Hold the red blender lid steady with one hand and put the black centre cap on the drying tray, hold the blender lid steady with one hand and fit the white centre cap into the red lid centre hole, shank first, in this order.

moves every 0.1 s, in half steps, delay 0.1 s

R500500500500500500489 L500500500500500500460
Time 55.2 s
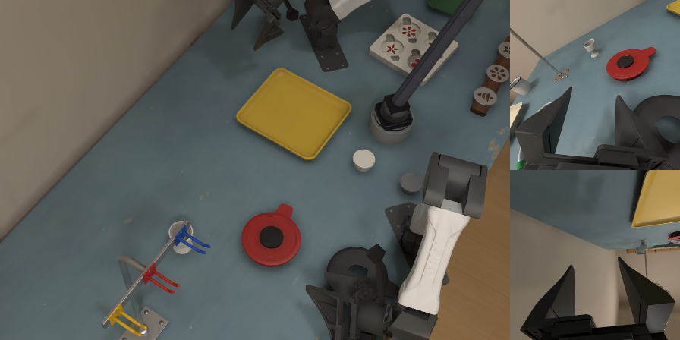C557 R501818544432549446568516429075 L540821391416540536554563556075

R500498487500498500500 L497502501498504499460
R501496465501496498500 L497504503494508500460
R504498436503494497500 L494508504489514503500
R508498412504490495500 L493510508484520503500
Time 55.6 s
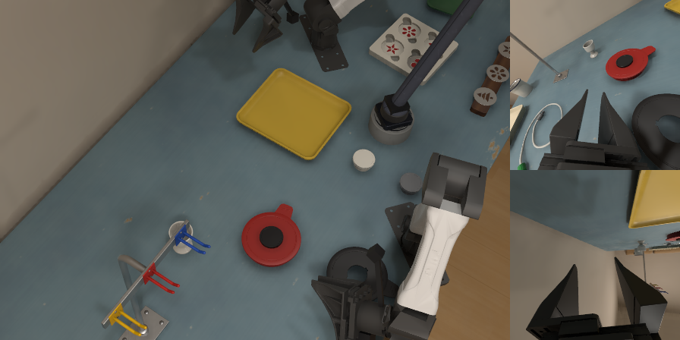C557 R502818541433550445569516430064 L540821391416540537555564553024

R508494398504486495500 L489510513482524504500
R510494392504486495500 L491510516482526504500
R514496389504486495500 L492510516482526504500
R514502387504486493500 L493512515480526504500
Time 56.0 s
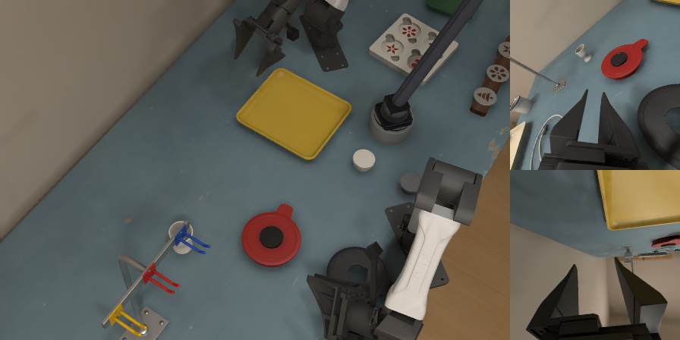C557 R504819520441556441576514437064 L538823394421542545559573535024

R515502385504484493500 L493510515479526506500
R514500387504486493500 L491512514479526506500
R514502387504486493500 L492512516480526504500
R515504389504486493500 L492510516480524504500
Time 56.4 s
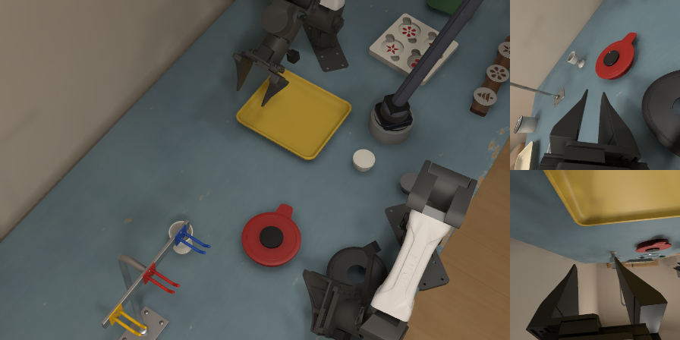C557 R507821499451561438583512446064 L536825397427545551559579515024

R517508390505486491500 L493510515482524504500
R520510393506486489500 L493510515482526504500
R521512391508484490500 L492512512477526505500
R522512394508484490500 L491512510475526506500
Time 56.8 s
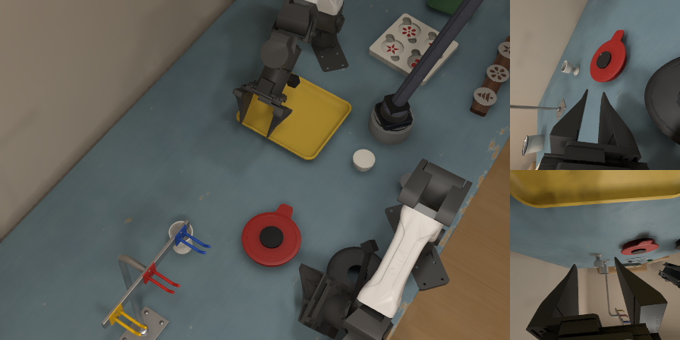C557 R510822477461566436589508455064 L534826400434549557557582495024

R522512394508486490500 L491510510475526506500
R522514396508486490500 L489504509474526508500
R522514396509484490500 L490502511474524508500
R522516396509484490500 L490504511474524508500
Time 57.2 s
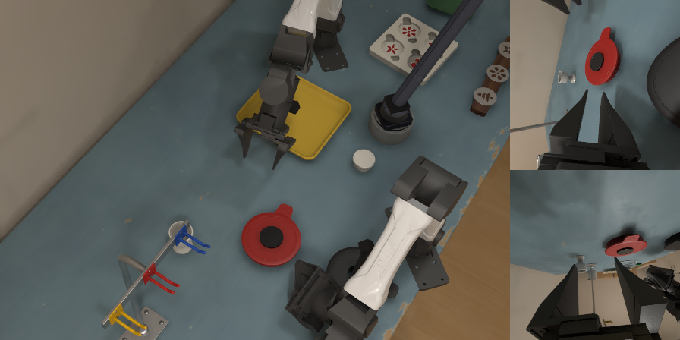C557 R513824457471570435593505464064 L532828402440554559550583474024

R521516397509484492500 L491504510477524507500
R522518402509484492500 L491504508477524507500
R520516420509486492500 L492502506481520506500
R516514444506490494500 L494502504486514504500
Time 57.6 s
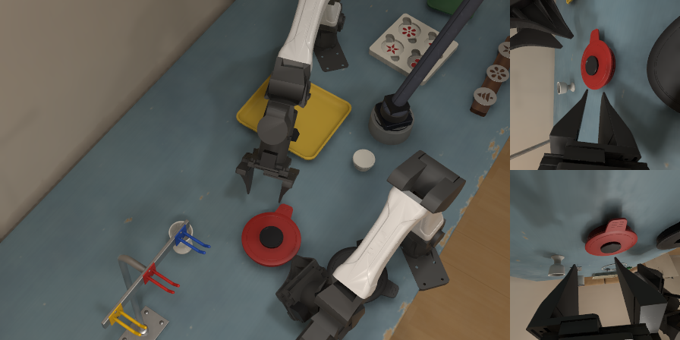C557 R516825437481574435596502473064 L531829405447560560541580456024

R512514470506494496500 L496500501491508503500
R507512485
R504512493
R506510496503496499500
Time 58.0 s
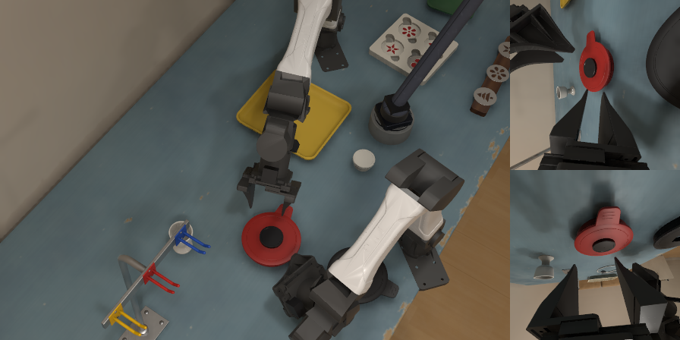C557 R517826431484575436597500476064 L531830406449561560538579452024

R505508497
hold
hold
R504514493 L499506502
R507524485500500500500 L504522512
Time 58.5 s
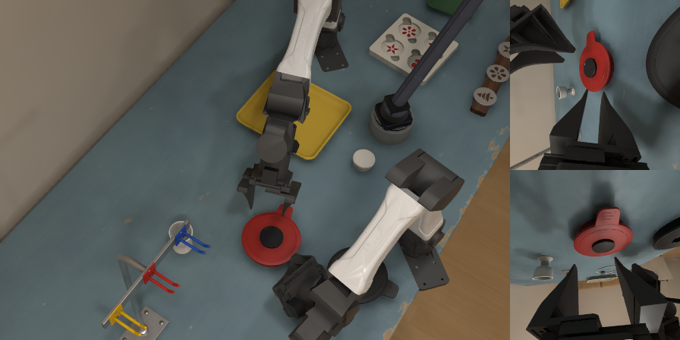C557 R517826431484575436597500476064 L531830406449561560538579452024

R511530472496502501500 L505544525493500502500
R516528459491502501500 L501558534492500504500
R515528461491500501500 L495558534
R510524470494500500500 L491548528498500499500
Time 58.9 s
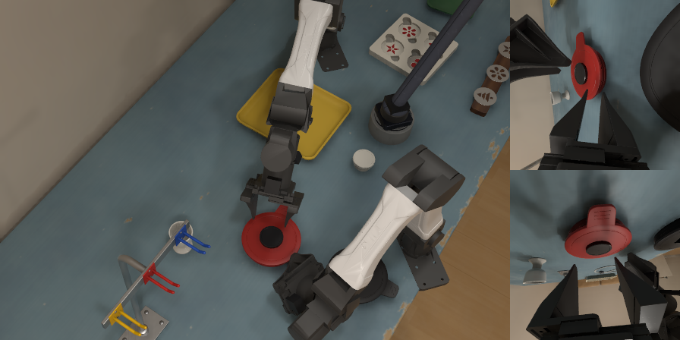C557 R519829426483572433597500476064 L531839410447562558536578449024

R506518477 L489532520501500496500
R503514484 L495522515
R502508488 L501516511
R501506490497502501500
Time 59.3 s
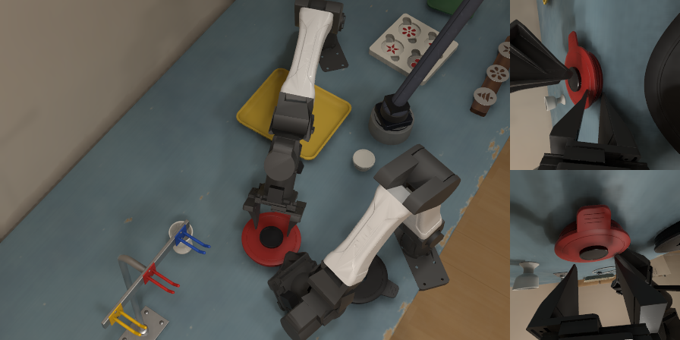C557 R520832423484572432597499476064 L528843413447562558535578449024

hold
hold
hold
R502508501498500499500 L507500504499498497497
R502508501494500498500 L509496503498498499500
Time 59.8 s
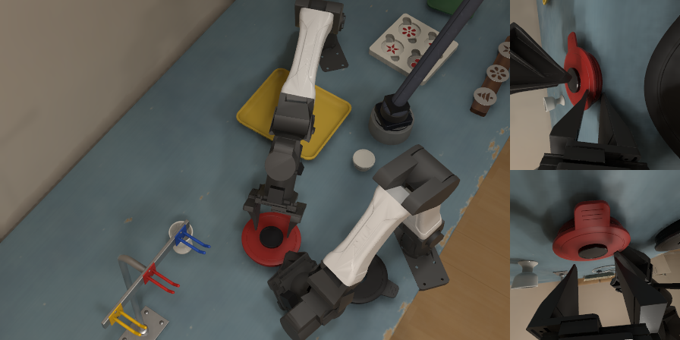C557 R520832422483570431597499476064 L528844414447562558536578449024

R503512503494500498500 L510502501494500498497
R503506503494500500500 L508512496493502496500
R501492498 L509518492492500493497
R498490499494500500500 L509522490
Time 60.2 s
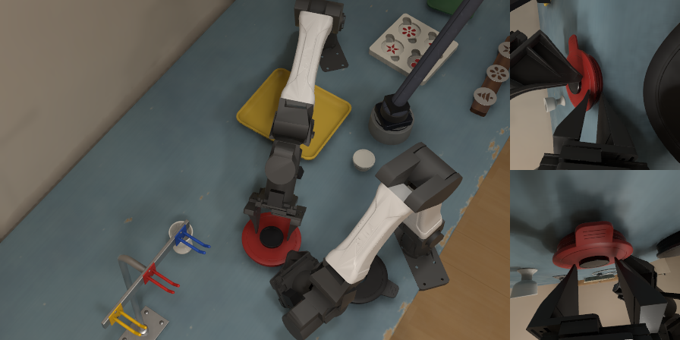C557 R520836422483569430597499476064 L529843414447562558536578449019

L511524491490500492497
R502492501 L511524491
L511526491490502492497
L511526491
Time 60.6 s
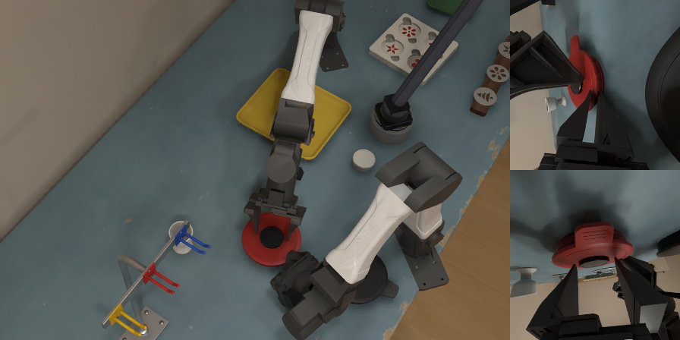C557 R520836422483568429597499476064 L529843414446561558536579450013

L512528489489502490497
hold
R500490500496500499460 L513530487487500489497
R500490500496500499460
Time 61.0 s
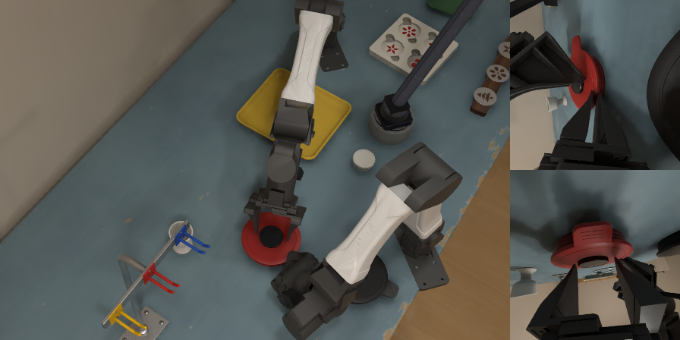C557 R520836422483568429597499476064 L529843415446560559536579451008

R502490501498498499460 L513530487486502491500
R504490501498498499490
R502490501498498499490
R502490501498500499490
hold
R502488501
R502486501
R501476498
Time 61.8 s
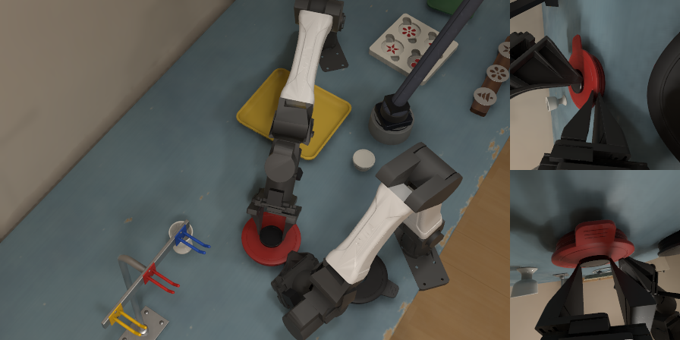C557 R519836422483568428597499475049 L529843414446560559536579451007

R501466496
R499456496496500499500
R503450497
R503438505
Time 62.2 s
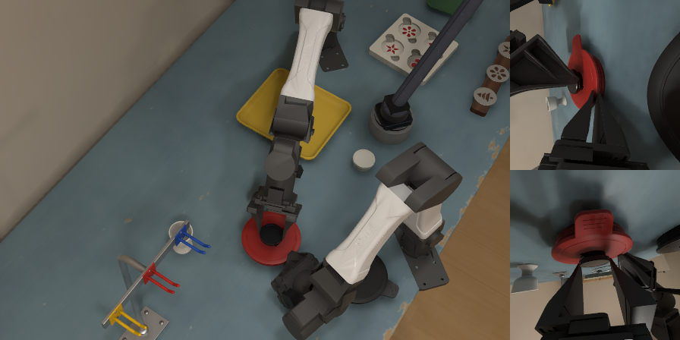C557 R519833422483568429597499475049 L529843414446560559536580451007

R503424518496500501500
R504434552497498501500
R500458584497500501500 L513530487
R498486607
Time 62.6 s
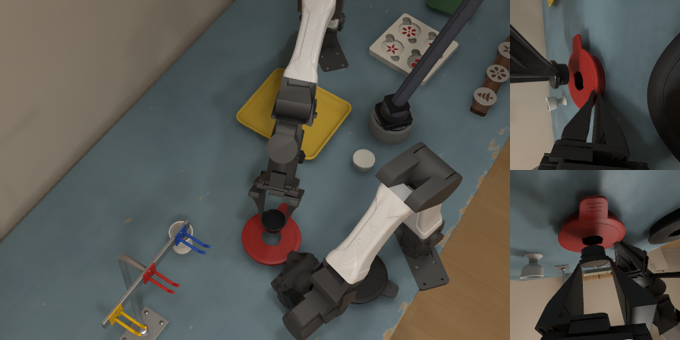C557 R520824429483568429597499476049 L529843415446560559536580452006

R496500608500500500500
R497504606502500501500
R498504609
R498500607499500502500
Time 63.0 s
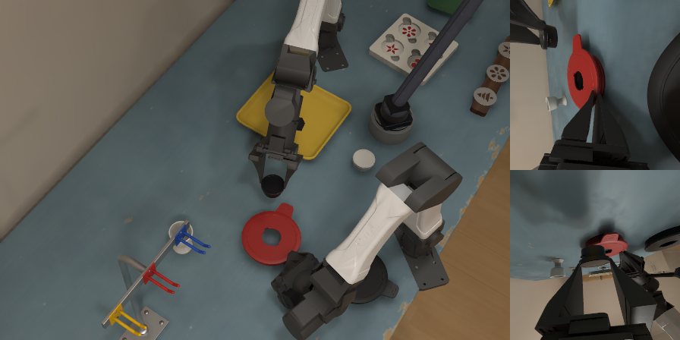C557 R519825447482569430597499475049 L529843415446560559536580452006

R498498602
R498498602497500501500
R497502604
R500506609500500500500
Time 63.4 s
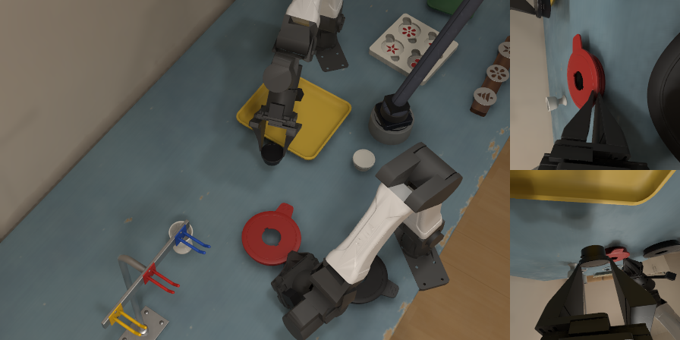C557 R519826470481570431597500474049 L529843415446560559536580452006

R502508610502500501500
R502508610
R502508608502500501500
R502510604
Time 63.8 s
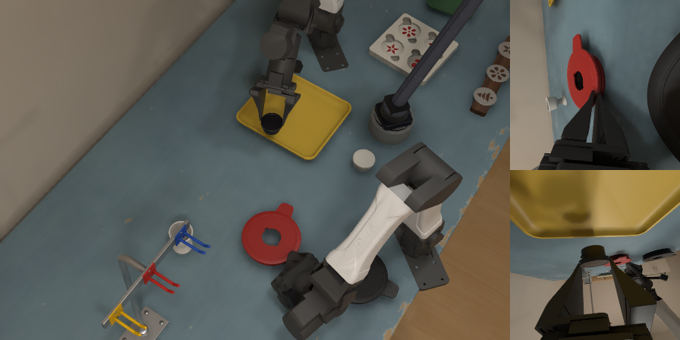C557 R519827492480570432596501473049 L529843415446560559536580452006

R504512598
R502512577
R504510552503498499500
R503506528
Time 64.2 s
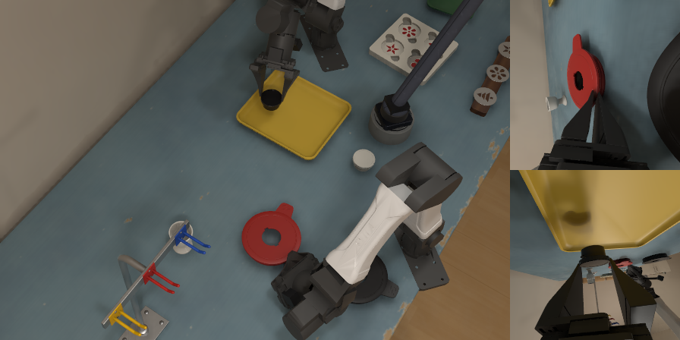C557 R519828508480571432596502473049 L529843415446560559536580452006

hold
hold
hold
R504526506
R505544504503498497500
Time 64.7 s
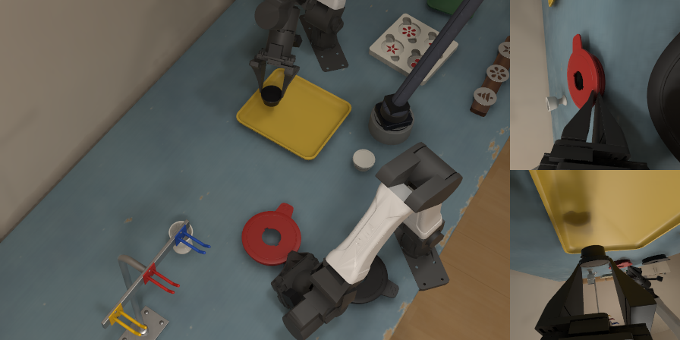C557 R519829510480571433596502473049 L529843415446560559536580452006

R503552503
R500544500
R503534503501500498500
R505526504503500497500
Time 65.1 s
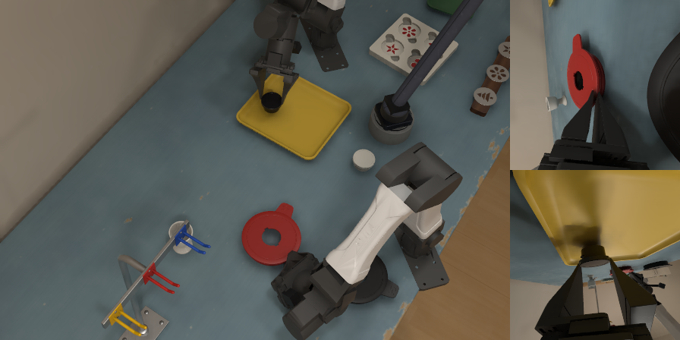C557 R519837511481572434596501473049 L529843415446560559536580452006

R503516503
hold
R508516509
hold
R507516511505500497515
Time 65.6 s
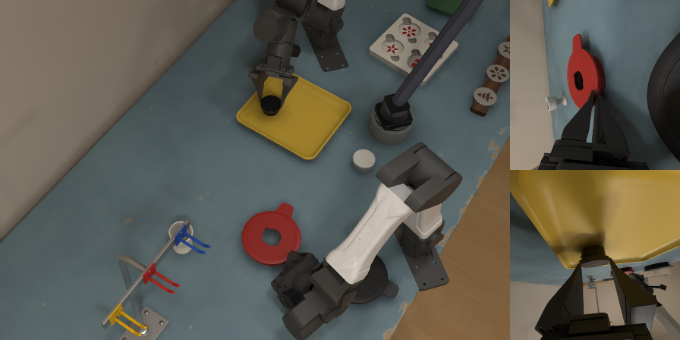C557 R519838510480572433596501473049 L529843415446560559536580452006

R508516509
R506512508503500497500
R499492502500500500500
R497472495495498503500
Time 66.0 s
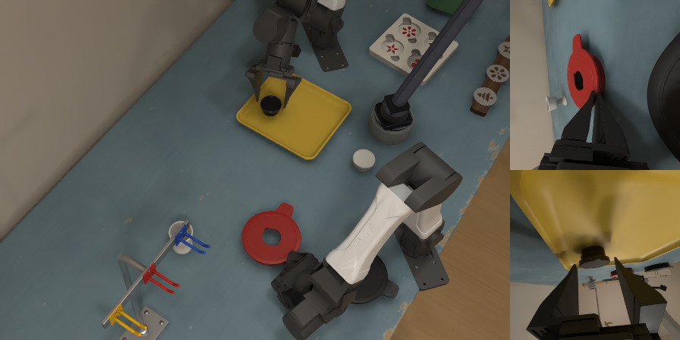C557 R519838510481572434596501473064 L529843415446560559536580452006

R501450492494496504500
R506438487495492503500
R524450478497482501500
R547468467502470501500
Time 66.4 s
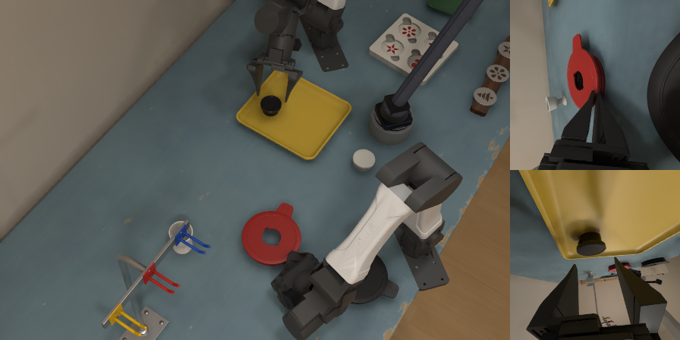C557 R520831509482571432597501476064 L529843415446560559536580452006

R559484461502462501500
R559490456499460502500
R558494458497462501500
R560494459497460501500
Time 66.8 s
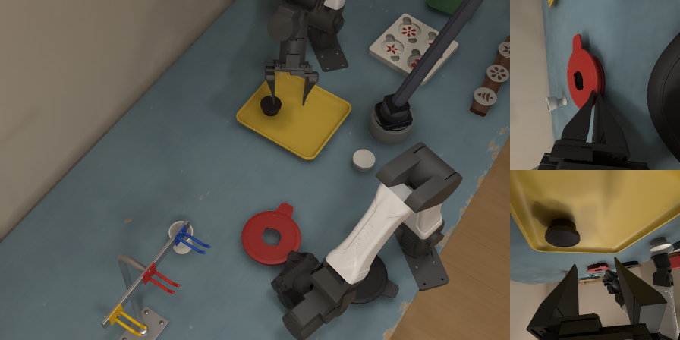C557 R531828502498571430600502499064 L529843415446560559536580452006

R560494459497460501500
R560494459497460501500
R560496459496460501500
R560496459496460501500
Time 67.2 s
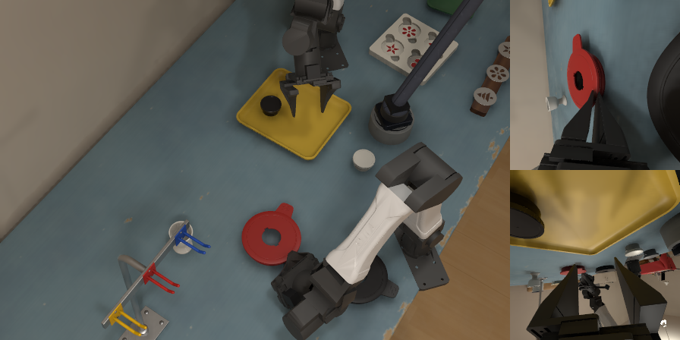C557 R542829495515571431597503525064 L529843415446560559536580452006

R561496457497460501500
R561494457497460501500
R561496461497460501500
R564500466500460500500
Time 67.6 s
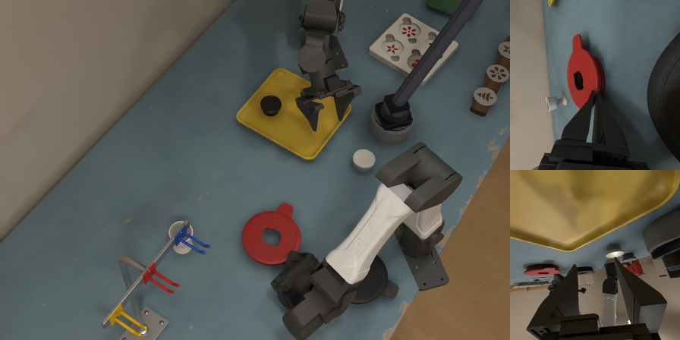C557 R553829487532570437587504549064 L529843415446560559536580452006

R563502468502460501500
R561502468502460501500
R559500469500462500500
R557500468500464500500
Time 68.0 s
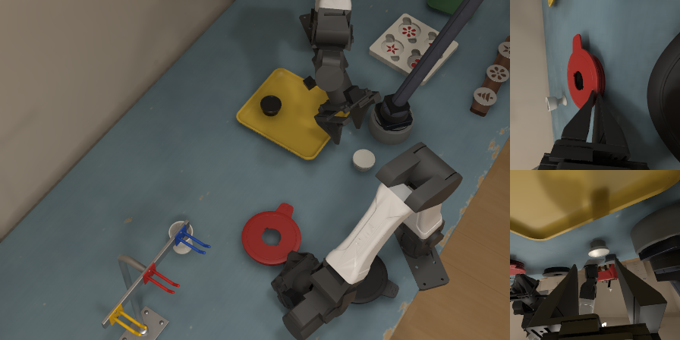C557 R565829481547571447572505569064 L529843415446560559536580452006

R544500476500472500500
R530502485500480500500
R519502494500488500500
R510500495
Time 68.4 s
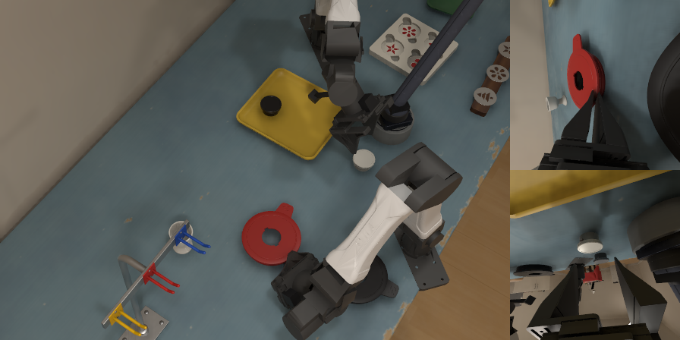C557 R572829476554571455560506580064 L529843415446560559536580452006

hold
R505498497
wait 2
R506508487500500500500
R509520478500502500500
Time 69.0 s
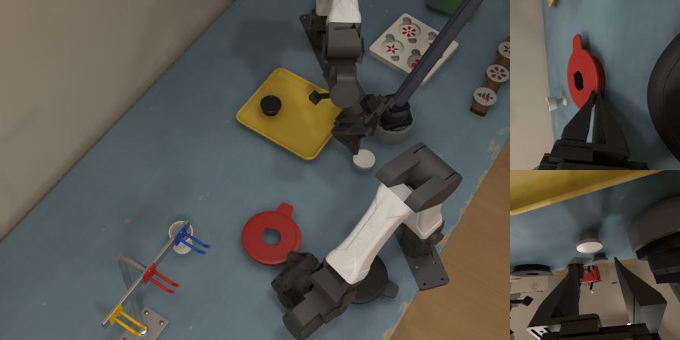C557 R572829476554571455559506581064 L529843415446560559536580452006

R511538478504504501500
R511548487506502500500
R508544494
R504532499
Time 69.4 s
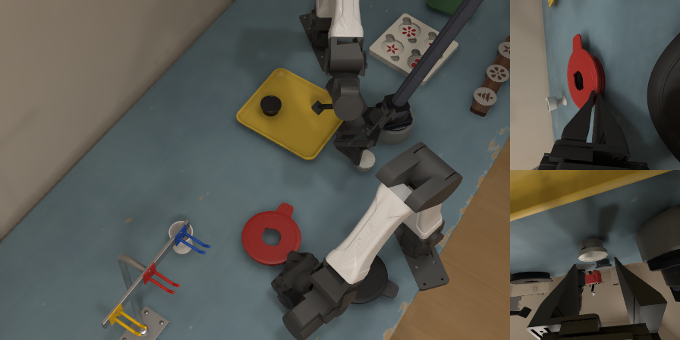C557 R574836473554572456560504580064 L529843415446560559536580452006

R503522503
R501518504504502501500
R500516506
hold
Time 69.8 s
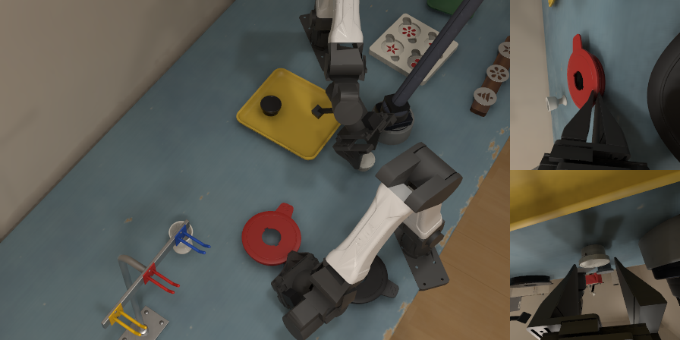C557 R574838472554572456560504580064 L529843415446560559536580452006

hold
hold
R501510503502500501460
R501510503502500501460
R501510503502500501460
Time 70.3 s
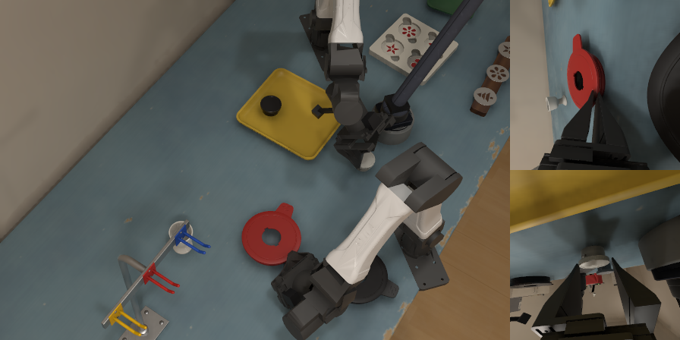C557 R574838472554572456560504580049 L529843415446560559536580452006

R501510503502500501490
R501510503502500501490
R501510503502500501490
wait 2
R502498501
R501478496498500499500
R498452493496502501500
R494424487494504500500
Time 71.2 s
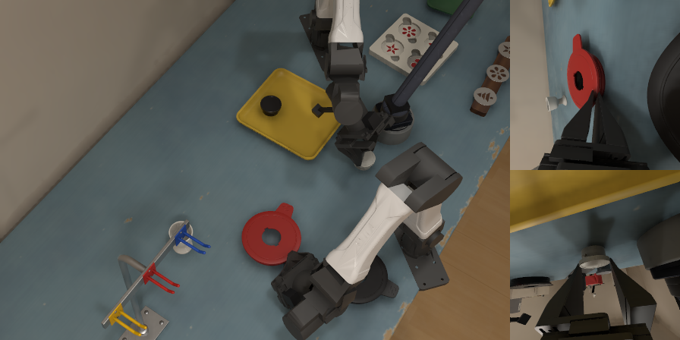C557 R574837473554572456560503580049 L529843415446560559536580452006

R478418472496514501500
R454442453500524500500
R434466438502534501500
R424482429503538499500
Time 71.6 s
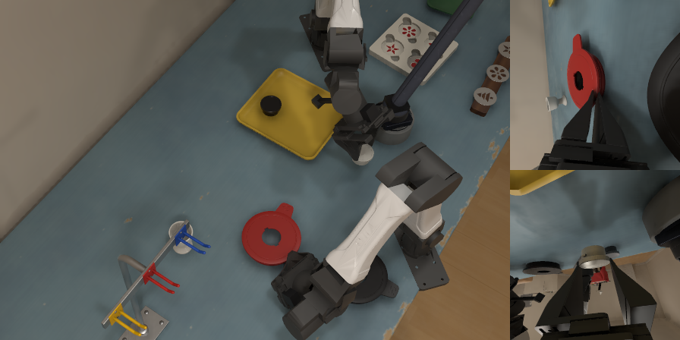C557 R568826467549572451568504573049 L529843415446560559536580452006

R424492429504540499500
R423498434506540500500
R422500436506538500500
R420498436504538499500
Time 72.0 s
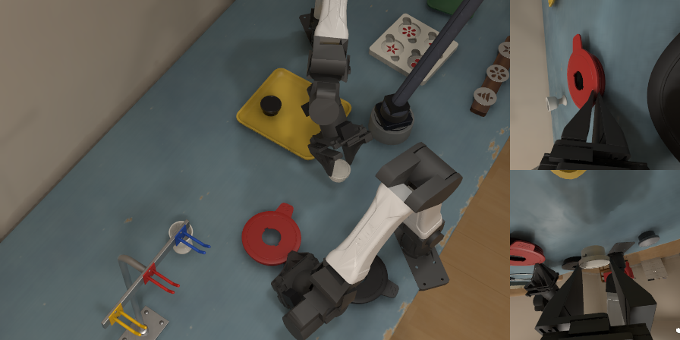C557 R554824454535573442585502553049 L529843415446560559536580452006

R420498436504538501500
R421496434504540501500
R423498434504540499500
R421500434503540499500
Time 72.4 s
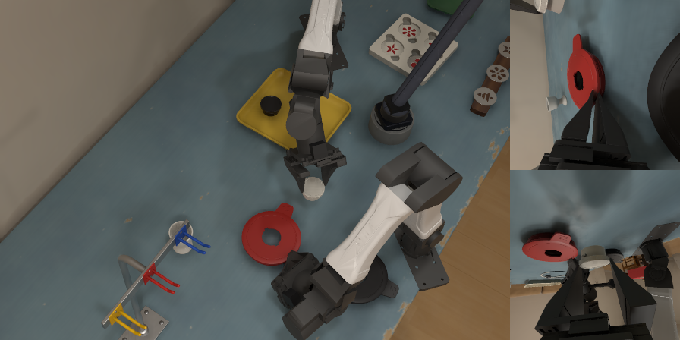C557 R541823444521574436594502534049 L529843415446560559536580452006

R422502436504538499500
R421504434504540499500
R433514440504534499500
R451528452504524499500
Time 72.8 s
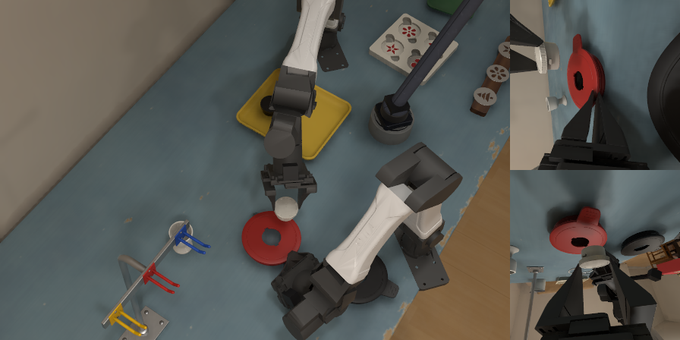C557 R526822431505575434600501509049 L529843415446560559536580452006

R470532465503514499500
R485526476
R494516485500504500500
hold
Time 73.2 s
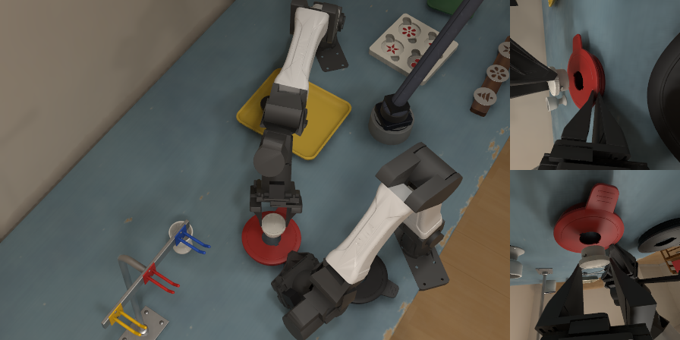C557 R520826422498575434600501498049 L529843415446560559536580452006

hold
hold
R499520497506504500500
R501528498511506499500
R498534499513506500500
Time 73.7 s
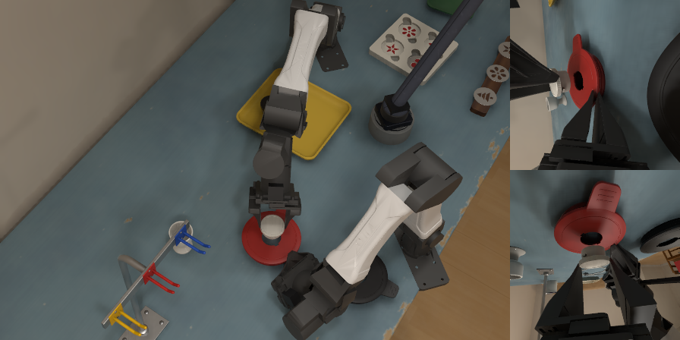C557 R519827422497576435600501497049 L529843415446560559536580452006

R500532500511506499500
R501526498511504499500
R503522499511502499500
R504528499509500499500
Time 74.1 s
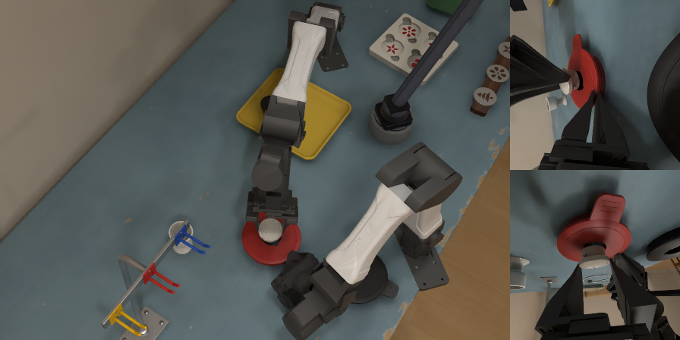C557 R519831422496580440600501494049 L529843415446560559536580452006

R505538504509500499500
R504532501
R503528499
R502524501501500498500
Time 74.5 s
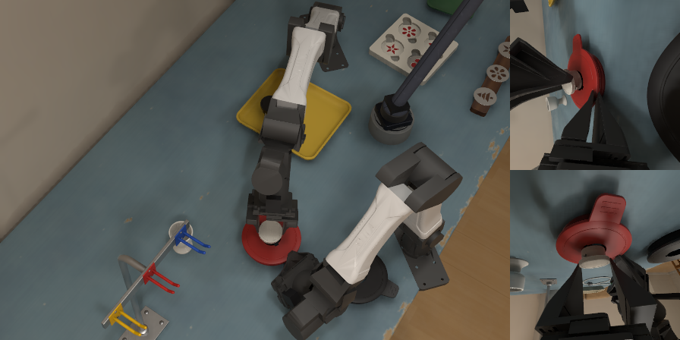C557 R519832422496581441600501494049 L529843415446560559536580452006

R501520503492500499500
R503518505485500499500
R501516504481500500500
R498516506483500501500
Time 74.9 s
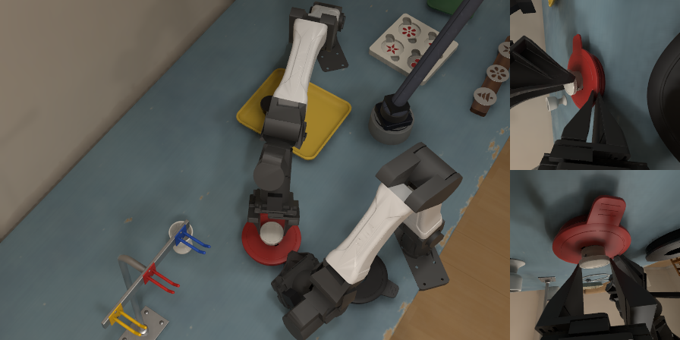C557 R519833422496576436600500494049 L529843415446560559536580452006

R499504504485500499500
R500508506494502498500
R501528511503502497500
R501530511
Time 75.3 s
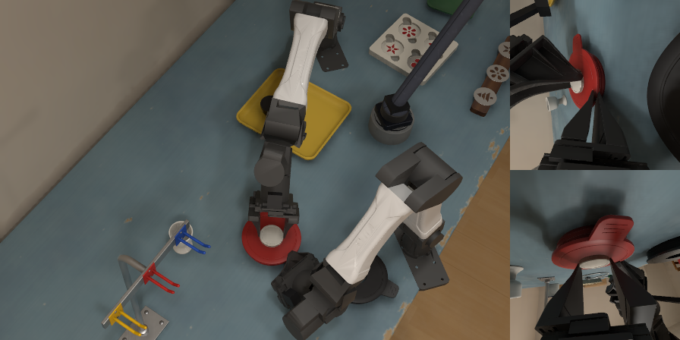C557 R519836422496572431600500494049 L529843415446560559536580452006

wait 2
R501524509505500497515
R501516504503500497500
R499500502501502498500
R498480499498502499500
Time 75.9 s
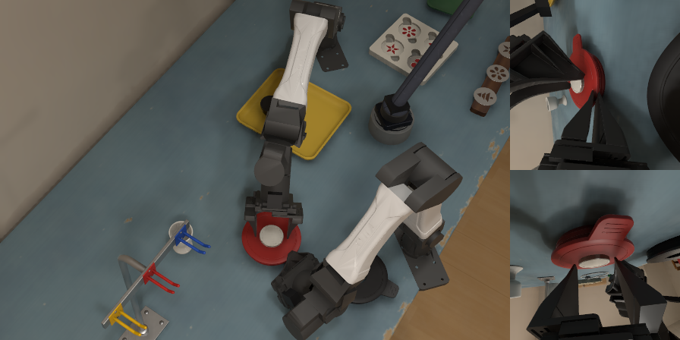C557 R519836422496572430600500494064 L529843415446560559536580452006

R496462499
R499446504496500501500
R499432523496500501500
R502426551499498502500
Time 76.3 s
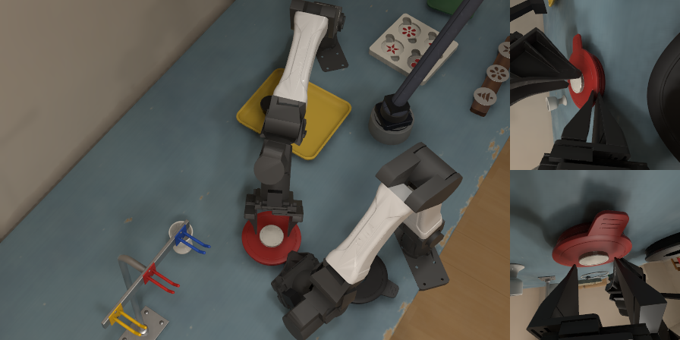C557 R519834423496572431600500494064 L529842415446560559536580452006

R503424575
R505432582
R505448569
R505468550
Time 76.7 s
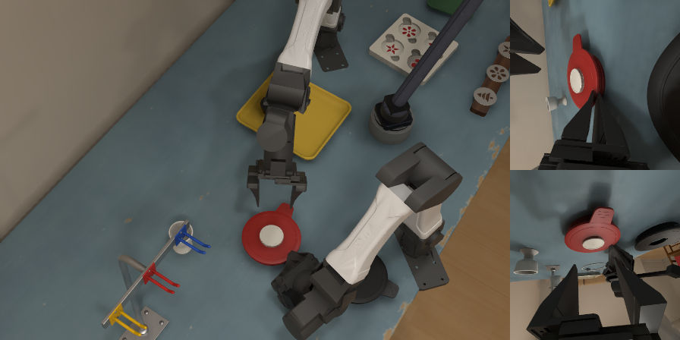C557 R520820434495572430600501495064 L529842415446560559536580452006

R503484530
R503494518
hold
hold
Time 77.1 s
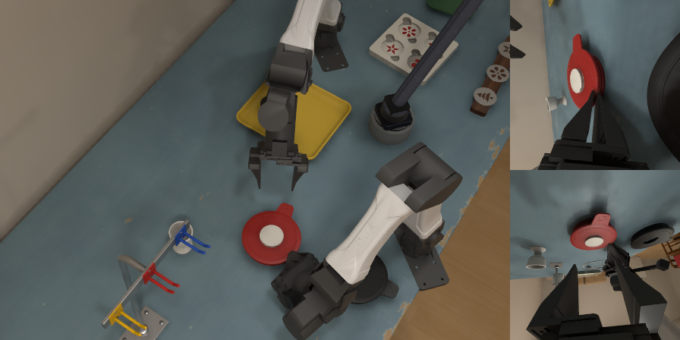C557 R520817440495572431600501494064 L529842415446560559536580452006

L508520494494502494518
L506510500499500497500
L501500496498500499500
L499490489495500503500
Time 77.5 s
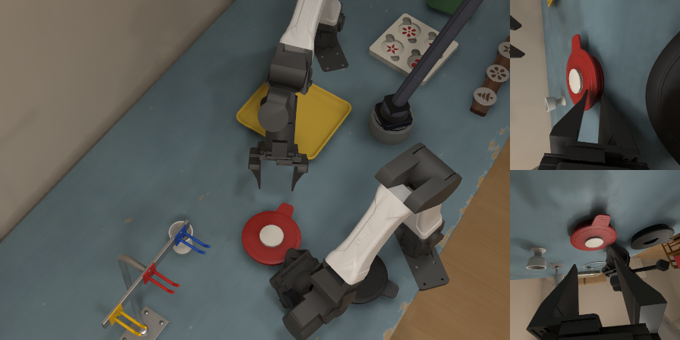C557 R520817440495572431600501494064 L529843415446560559537580452024

L504482482
L508476475492500504500
L520464465
L531452458
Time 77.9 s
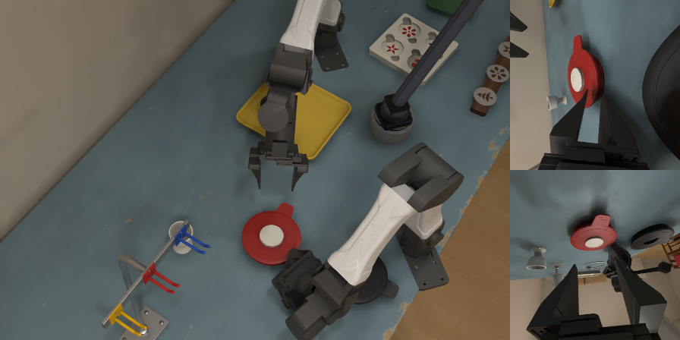C557 R520817440495572431600501494064 L530840413446560559537580452024

L536438455
L537432459
L530442468
L520458477
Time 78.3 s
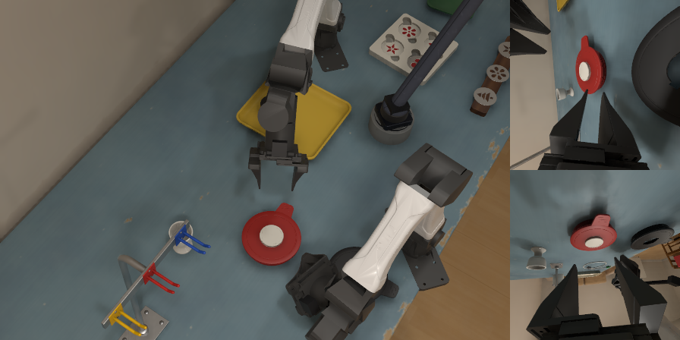C557 R520817440495572431600501494064 L537830405446561558536579451024

L511476487
hold
hold
hold
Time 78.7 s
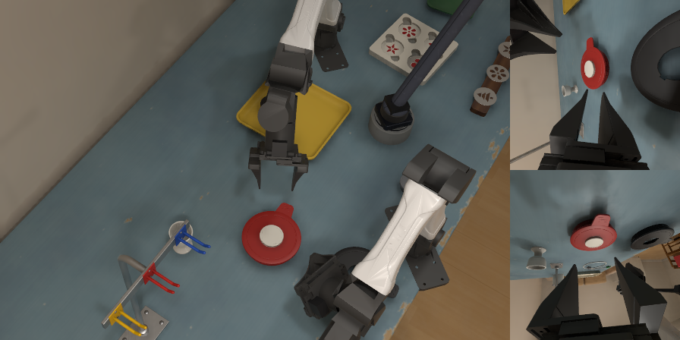C557 R520817440495572431600501494064 L540825403446560558536580451024

hold
hold
hold
hold
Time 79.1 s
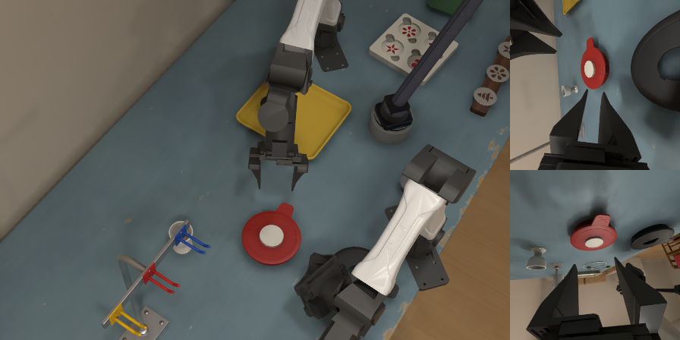C557 R520817440495572431600501494064 L540825403446560558536580451024

hold
hold
hold
hold
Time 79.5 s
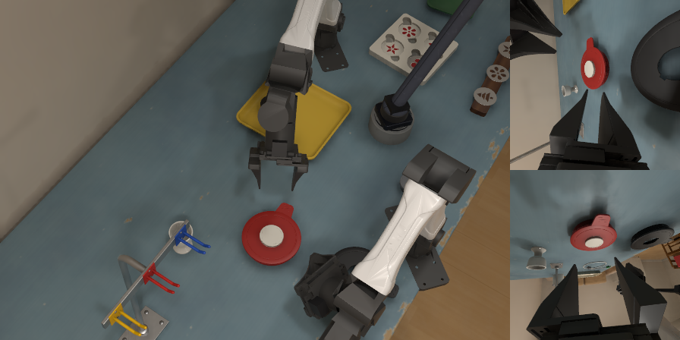C557 R520817440495572431600501494064 L540825403446560558536580451024

done
